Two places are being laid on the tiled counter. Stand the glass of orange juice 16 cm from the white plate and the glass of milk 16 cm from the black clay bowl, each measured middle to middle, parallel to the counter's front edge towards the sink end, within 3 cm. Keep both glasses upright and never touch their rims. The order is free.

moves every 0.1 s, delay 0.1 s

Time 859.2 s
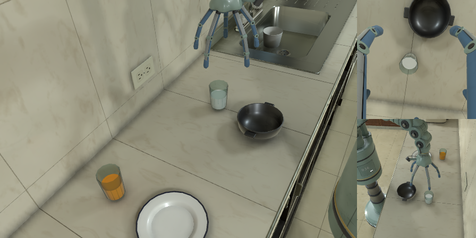C541 R524619464500600500402500479182t500400692i595469692m559581692r441581692l405469692e552517427

hold
R499503502t500506500i494502500m497495500r503495500l506502500
R498510504t500512500i489504500m493491500r507491500l511504500
R496520508500501500500t500511500i489504500m493491500r507491500l511504500
R494531511t500509500i490503500m494491500r506491500l510503500
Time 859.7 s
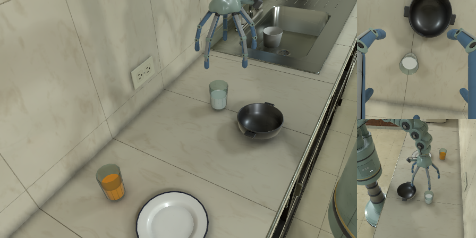C541 R523621465500600500402500479169t500409692i586472692m553574692r447574692l414472692e552518428

R493541513500501500500t500506500i490503500m494491500r506491500l510503500
R493546513t500505500i490503500m494491500r506491500l510503500
R494547511501502500500t500505500i490503500m494491500r506491500l510503500
R495543509501502501500t500507500i490503500m494491500r506491500l510503500
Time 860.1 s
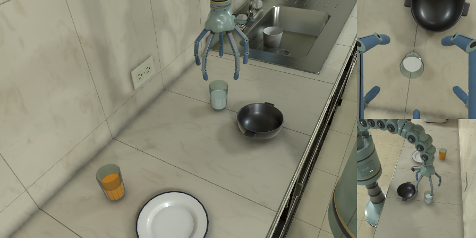C541 R520638471501600499402500480146t500418692i574476692m546563692r454563692l426476692e548533434

R497535506t500508500i489503500m493491500r507491500l511503500
R498525504501501501500t500509500i489503500m493491500r507491500l511503500
R499513503t500509500i489503500m493491500r507491500l511503500
R499504501t500509500i490503500m494491500r506491500l510503500
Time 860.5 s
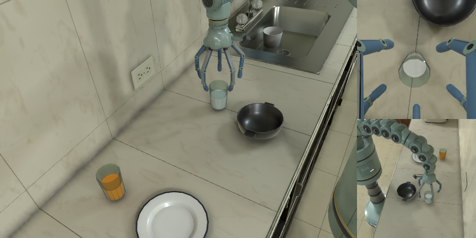C541 R519652473500600499402500482121t500428692i561480692m538552692r462552692l439480692e546546438

Rt500509500i496501500m497496500r503496500l504501500
Rt500509500i496501500m498497500r502497500l504501500
Rt500510500
Rt500501499i493502499m496494499r504494499l507502499
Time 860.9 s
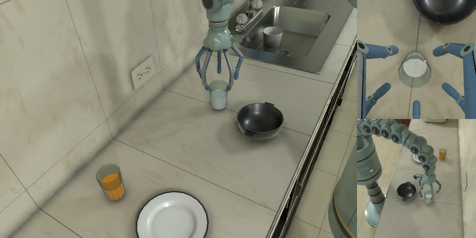C541 R518652473500600500402500482103t500440692i554483692m533545692r467545692l446483692e546546438

Rt500500499i499500500m500499500r500499500l501500500
R500505500t500504500i496501500m497496500r503496500l504501500
R501513501t500505500i495502500m497496500r503496500l505502500
R501523502t500505500i495502500m497496500r503496500l505502500
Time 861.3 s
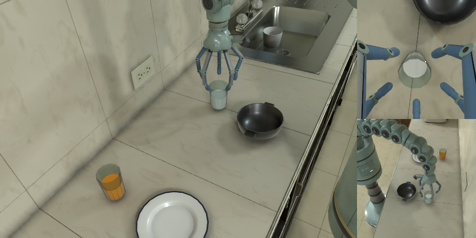C541 R518654473500600500402500482094t500444691i550484692m530542692r470542692l450484692e546547438

R501532502t500505500i495502500m497496500r503496500l505502500
R500532501t500505500i495502500m497496500r503496500l505502500
R500523500t500505500m497496500r503496500
R500514499t500505500i495502500m497496500r503496500l505502500
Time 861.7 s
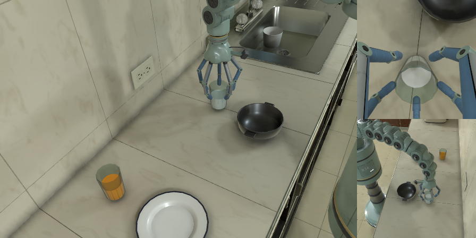C541 R519665474500600500402500482081t500450691i543486691m526536691r474536691l457486691e545556440

R500509499t500505500i495502500m497496500r503496500l505502500
R500507500t500505500m497496500r503496500
R500506500t500504500i495502500m497496500r503496500l505502500
R500504500t500505500i495502500m497496500r503496500l505502500
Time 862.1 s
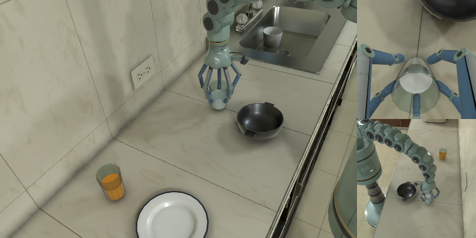C541 R519669474500600500402500482069t500456691i537488691m523532692r477532692l462488691e545560440

Rt500505500i495502500m497496500r503496500l505502500
Rt500505500i495502500m497496500r503496500l505502500
Rt500505500i495502500m497496500r503496500l505502500
Rt500505500i495502500m500500499r500499500l500500499
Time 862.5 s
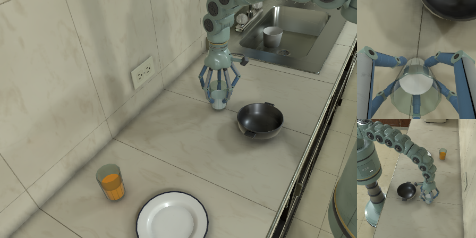C541 R519670474500600500402500482059t500462691i532490692m520528692r480528692l467489692e545561440

Rt500500501i500500499
Rt500508498i488504496m492489496r508489496l513504496
Rt500516495i477507492m484479493r516478492l525508493
Rt500522493i469510489m480473489r520472488l532511489
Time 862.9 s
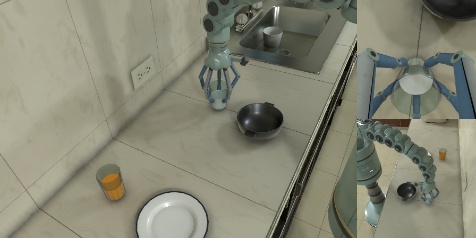C541 R519670474500600500402500482056t500465692i531490691m520527691r480527691l468489691e545561440

R501497500m481474490
R501493500r519474489
R502486500500501500500l530510490
R506482500500502500500
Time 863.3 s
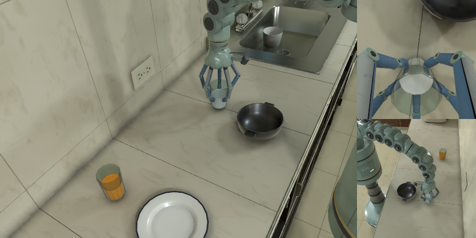C541 R519668474500600500402500482054t500465691i530490691m519527691r481526691l469490691e545560440

R508482500500503500500
R508486500
R505492500
R503497500499501499500
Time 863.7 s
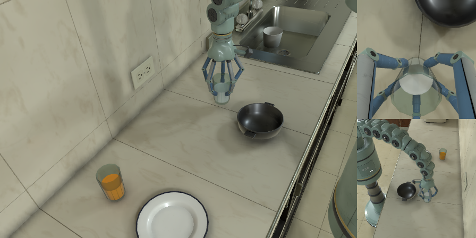C541 R522662474499600501401499485054t500465691i530490691m519527691r481526691l469490691e547553439

hold
hold
R501499500
R505497500
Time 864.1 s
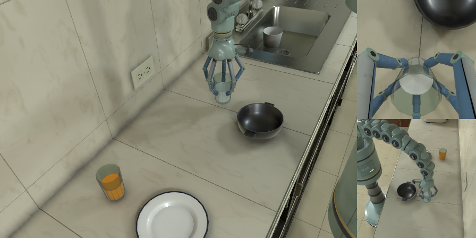C541 R522662474500600500401500486054t500465691i530490691m519527691r481526691l469490691e547553440

R511494500500502500500
R521491499500505500500
R529491499500507500500
R538491501500509500500
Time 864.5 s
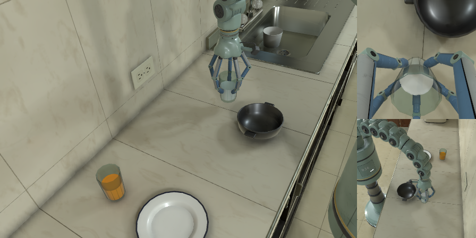C541 R529660474500600500400500491054t500465691i530490691m519527691r481526691l469490691e550549440

R546494500500511500500
R551497499500512500500
R552499500500512500500
R552504500499512499500
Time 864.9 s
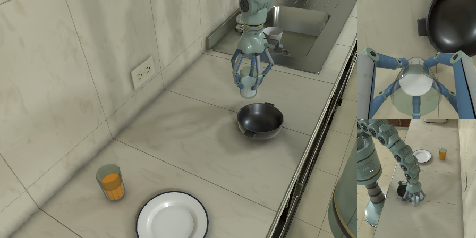C541 R548658474499600500400499507054t500465691i530490691m519527691r481526691l469490691e563541442

R550508499499511499500
R541513500500509499500
R532518500500506499500
R519520499500504499500
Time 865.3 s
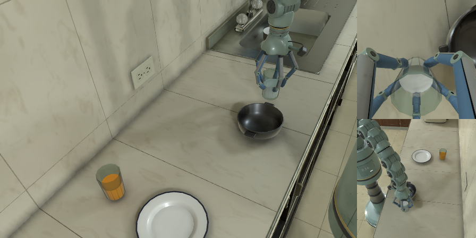C541 R567663474500600500402500522054t500465691i530490691m519527691r481526691l469490691e577540446

R509517501
R502512501
R500508500
hold
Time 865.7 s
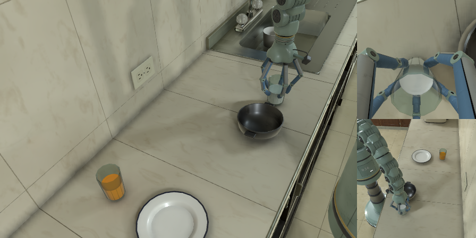C541 R571670474500600500403500524054t500465691i530490691m519527691r481526691l469490691e580546448

hold
R500500499
hold
hold
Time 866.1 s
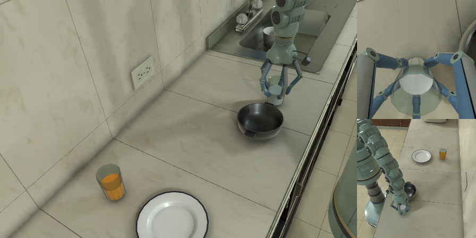C541 R571670474500600500403500524054t500465691i530490691m519527691r481526691l469490691e580547448

hold
R500502500t500511497i484505496m490486496r510486496l516505496
Rt500501500i500500501m500500501r500500501l500500501
Rt500499500i501500500m501501500r499501500l499500500
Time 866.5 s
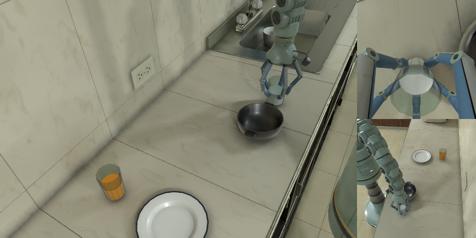C541 R571670474500600500403500524055t500465691i531490691m519527691r481527691l468490691e580547448

Rt500498500i501500500m501501500r499501500l499500500
Ri502500499m501501499r499501499l499500499
Rt500498500i502499500m501502500r499502500l498499500
Rt500492500i510497500m505507500r494508500l491497500
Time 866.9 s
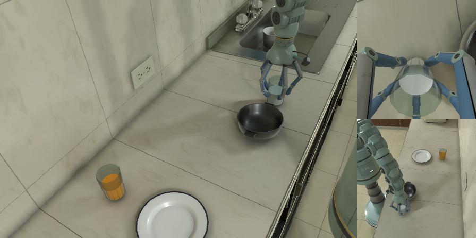C541 R571671474500600500403500524059t500463691i533489691m521529691r479528691l466489691e580547448

Rt500487500i514495500m508511500r491512500l486496500
Rt500484500i517494500m510514500r490514500l484495500
Rt500490500l489496500
Rt500495500
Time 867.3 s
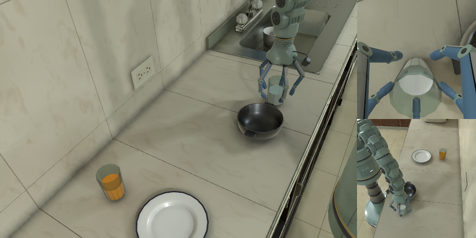C541 R571671474500600500403500524091t500447691i549484691m530541691r470541692l451484691e580547448

R500499500
R500492500t500494500i506498500m504505500r496505500l494498500
R500483500t500493500i507498500m505506500r495506500l493498500
R500468500
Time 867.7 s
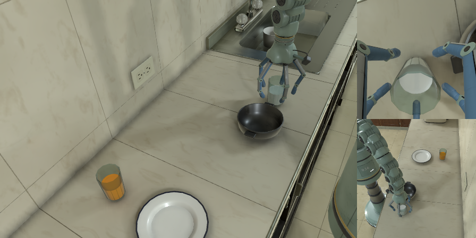C541 R571669474500600500403500524102t500442691i555482691m534546691r466546692l445482691e580546448

R499456500
R492453497500500501500
R484459490
R472469481499500501500
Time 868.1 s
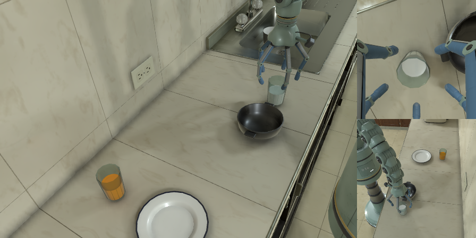C541 R569651473499600501403499524111t500438691i558481691m536550691r464550692l442481691e581533443

R461479474499499502500
R454489471500499502500
R453497469500500502500
R453500468500500503500
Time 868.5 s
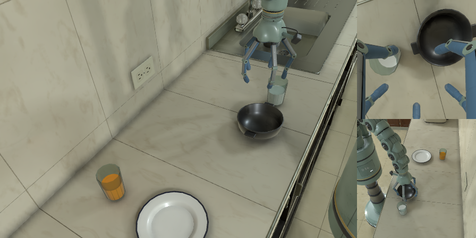C541 R553644462497600502403497523111t500438691i559481691m536550691r464550692l442481691e572523434

R453500468
R453500469500499504500
R452501469500499504500
R453501469500500504500
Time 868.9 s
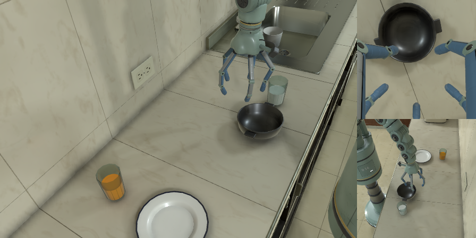C541 R533644448494600502403493522111t500438691i559481691m536550691r464550692l442481691e558522424

R452501468500500504500
R452501468500499504500
R453501469501499504500
R453501469501500505500
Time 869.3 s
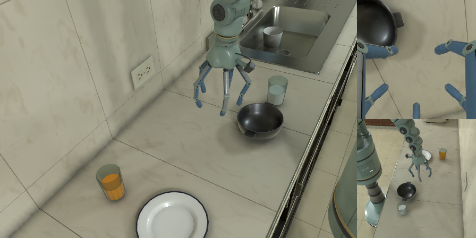C541 R512644434489599503403489522111t500438691i559481691m536550691r464550692l442481691e545523413

R453501468500500505500
R453501469500499504500
R453502469500499504500
R453502468501499504500
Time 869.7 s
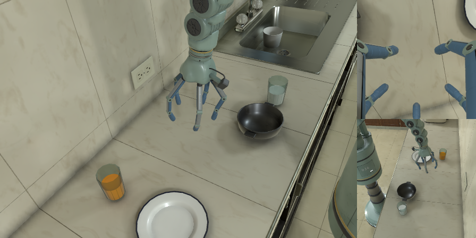C541 R492645420484599504404484521111t500438691i559481691m536550691r464550692l442481691e533525401

R453501468501500504500
R454501468500500504500
R453502469500499504500
R453503469500499504500
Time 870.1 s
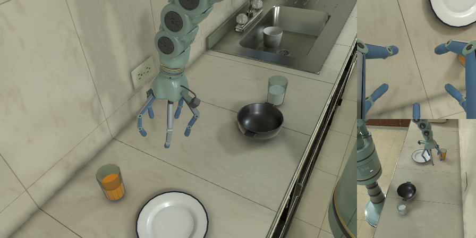C541 R472645406480598505404479521111t500438691i559481691m536550691r464550692l442481691e523530389

R452503469500499504500
R453504469500500504500
R454505469500500503500
R454504470501499503500
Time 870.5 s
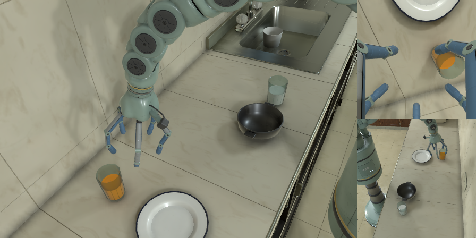C541 R452646393476597505405475520111t500438691i559481691m536550691r464550691l442481691e514539380

R458505473500499503500
R469505480
R480503488500500502500
R490501495
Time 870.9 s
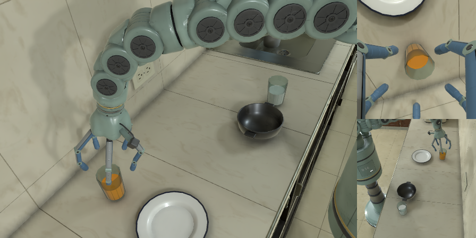C541 R437648382474596505405474519111t500438691i559481691m536550691r464550691l442481691e506552375

R498501498
hold
hold
hold
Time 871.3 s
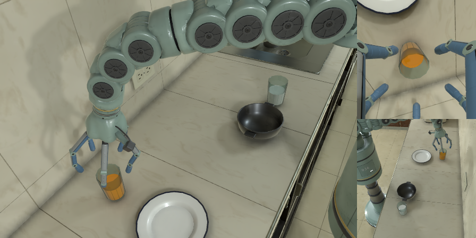C541 R435648381473596505406472519111t500438691i559481691m536550691r464550691l442481691e505554374

R500509500t500504500i497501500m498497500r502498500l503501500
R500520499t500506500i495502500m497496500r503496500l505502500
R500535499m497496500
R499541500t500505500i495502500m497496500r503496500l505502500
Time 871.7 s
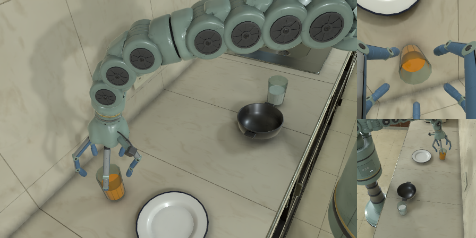C541 R435654381473596505406473519104t500443691i555482691m534547691r466547691l445482691e505557375

R499537500t500505500i495502500m497496500r503496500l505502500
R498525500i495502500m497496500r503496500l505502500
R498514500t500505500i495502500m497496500r503496500l505502500
R500510500t500505500i495502500m497496500r503496500l505502500
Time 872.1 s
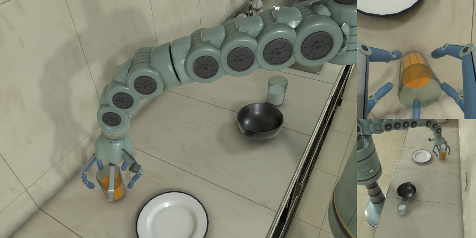C541 R435668381473596505406473519093t500448691i549484691m531543691r469543692l451484691e504570375

R500507500t500505500i495502500m497496500r503496500l505502500
R500506501t500505500i495501500m497496500r503496500l505501500
Rt500504500i495501500m497496500r503496500l504501500
Rt500504500i495501500m497496500r503496500l505501500
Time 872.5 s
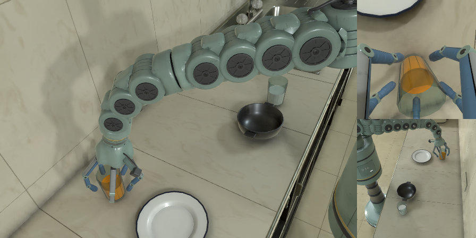C541 R435671381473596505406472519080t500455691i544486691m528538691r472538692l456486691e504573375

R500500500t500505500i495501500m497496500r503496500l504501500
Rt500505500i495501500m497496500r503496500l504501500
Rt500505500i495501500m497496500r503496500l504501500
Rt500505500i495501500m497496500r503496500l504501500
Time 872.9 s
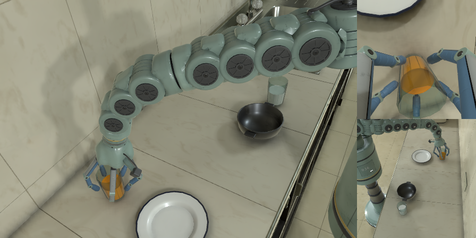C541 R435671381473596505406472519069t500461691i538488691m524533691r476533692l461487691e504574375

Rt500505500i495501500m497496500r503496500l505501500
Rt500505500i495501500m497496500r503496500l504501500
Rt500505500i495501500m497496500r503496500l504501500
Rt500499500i495501500m500501500r503496500l504501500
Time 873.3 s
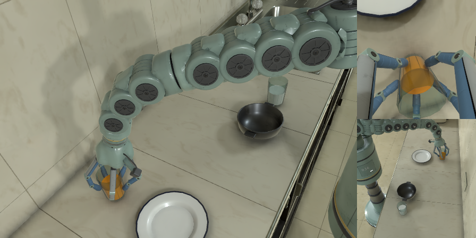C541 R435671381473596505406472519059t500466692i533489691m522530691r479529692l466489691e504573375

Rt500501500i499500500m499499500r501499500l501500500
Rt500509497i489504497m492489497r508489496l511504497
R501499500t500518495i477507492m485480493r515480492l522507493
R501496500t500523492i469510488m481473489r520473488l531510489
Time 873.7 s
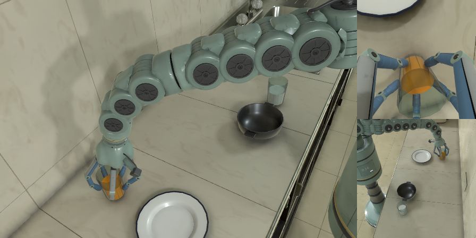C541 R435671381473596505406472519057t500467691i531490691m521529692r480528692l467489691e504573375

R501490500t500522493i470510489r519474489
R503484500500501500500m482475490
R506481500
R508483500r519474489
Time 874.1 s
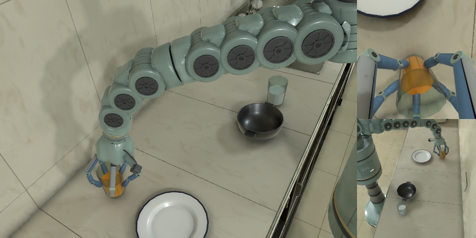C541 R436666381473596506406472520054t500468691i530490691m520528691r480528691l468490691e504569375

R508488500e502478497
R504494501
hold
R500498501
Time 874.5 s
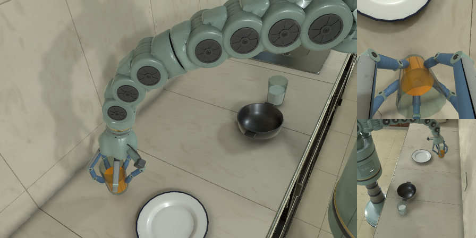C541 R439663381473596506406472520054t500468691i530490691m520528691r480528691l468490691e505561374

R500498500
hold
hold
hold
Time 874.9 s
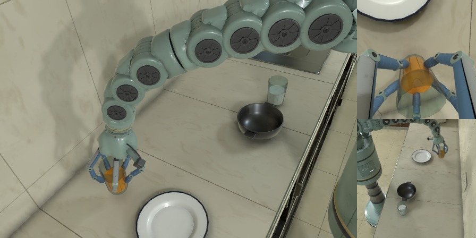C541 R438663381473596506406473520054t500468691i530490691m520528691r480528691l468490691e505561374

hold
hold
R505496501
R511493501500501500500
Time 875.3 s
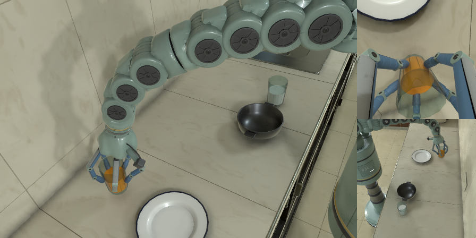C541 R439663381473596506406473520054t500468691i530490691m520528691r480528691l468490691e505561374

R520490502
R530492501500501499500
R539492503500502499500
R547494504499503498500
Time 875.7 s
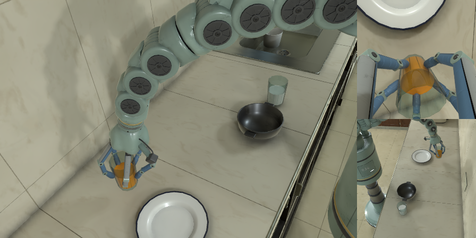C541 R448659382473596506406472521054t500468691i530490691m520528691r480528691l468490691e509552373

R551496504499503498500
R552498504500503498500
R552500504500503498500
R552502503500502498500
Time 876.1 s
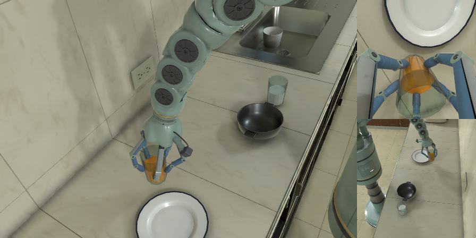C541 R470658385474596507407473526054t500468691i530490691m520528691r480528691l468490691e516540370

R552505503500502498500
R551509502500502498500
R542514501500502498500
R532519501
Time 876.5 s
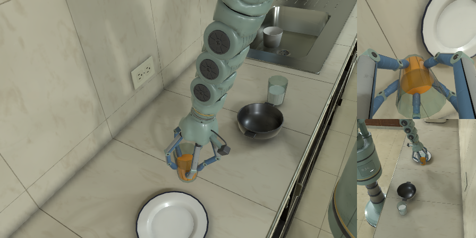C541 R491661387475596507408474529054t500468691i530490691m520528691r480528691l468490691e525535375

R518520501
R510518501
R503513501
R501508500
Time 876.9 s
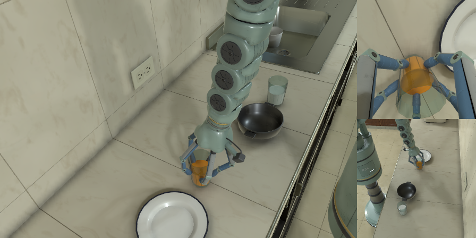C541 R498669388476597508408475529054t500468691i530490691m520528691r480528691l468490691e526541380

R500503499
hold
hold
hold
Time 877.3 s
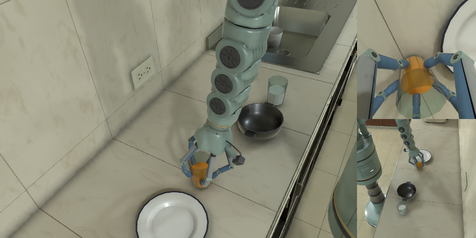C541 R498671387476597508408475529054t500468691i530490691m520528691r480528691l468490691e526543380

R501501500t500511497i485505496m490487496r510487496l515505496
R501502500t500500499i500500501m500500501r500500501l500500501
Rt500499500i501500500m501501500r499501500l499500500
Rt500499500i501500500m501501500r499501500l499500500
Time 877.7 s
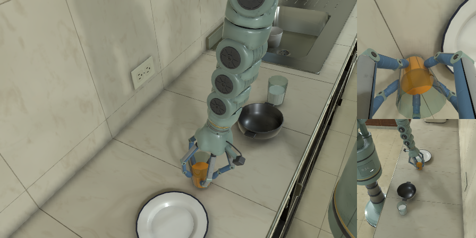C541 R498671387476597508408475529057t500467691i531490692m521529692r479529692l467489692e526543381

Rt500498500i501500499m501501499r499501499l498500499
R500501500t500498500i502499500m501502500r499502500l498499500
Rt500491500i510497500m505507500r496506500l492497500
Rt500486500i514495500m508511500r493510500l487496500
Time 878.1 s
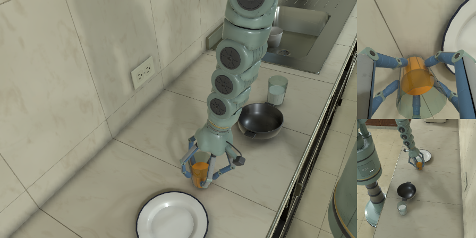C541 R498671387476597508408475529062t500464691i533489691m523531691r478530691l465489691e526543381

Rt500482500i517494500m510514500r490513500l484495500
Rt500483500i516495500m509513500r490513500l484495500
Rm505507500
Rm502503500
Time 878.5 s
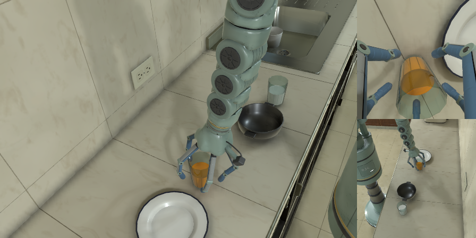C541 R498671387476597508408475529101t500443691i553483691m534547691r467545692l446483691e526543381

hold
R500494500
R500485500
R501471500
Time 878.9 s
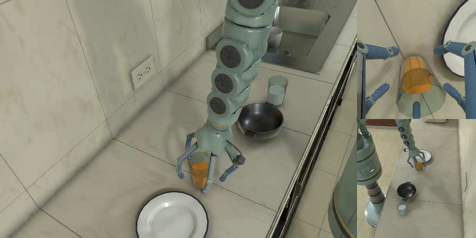C541 R498670387476597508408475529106t500440691i556482691m535548691r465548692l443482691e526542380

R501458500
R501449500
R500445500
R501446500
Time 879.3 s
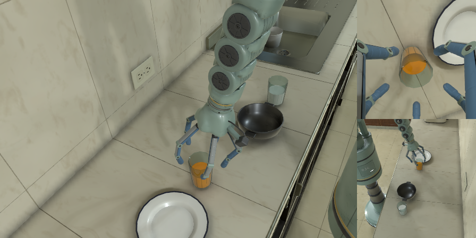C541 R500652387476597507408475529106t500440691i556482691m535548691r465548692l443482691e531528377

R501449500
R500459500
R500472500
R499485500
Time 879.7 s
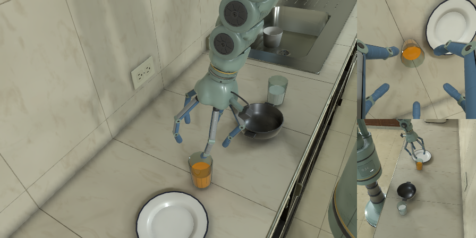C541 R500633387476597508408475529106t500440691i556482691m535548691r465548692l443482691e540511370

hold
hold
hold
hold
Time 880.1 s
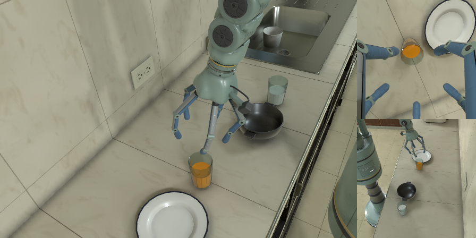C541 R500630387476597508408475529106t500440691i556482691m535548691r465548692l443482691e542508369

hold
hold
hold
hold
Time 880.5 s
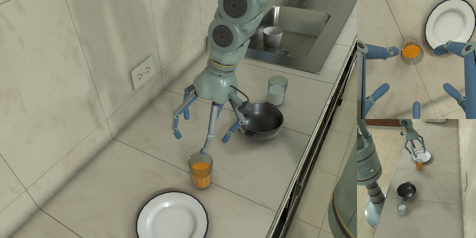C541 R500630387476597508408475529106t500440691i556482691m535548691r465548692l443482691e542508369

hold
hold
hold
hold
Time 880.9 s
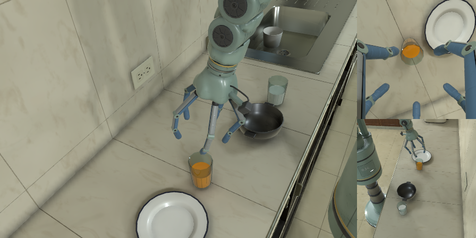C541 R500630387476597508408475529106t500440691i556482691m535548691r465548692l443482691e542508369

hold
hold
hold
hold
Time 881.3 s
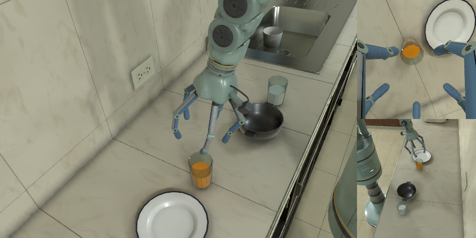C541 R500630387476597508408475529106t500440691i556482691m535548691r465548692l443482691e542508369

done
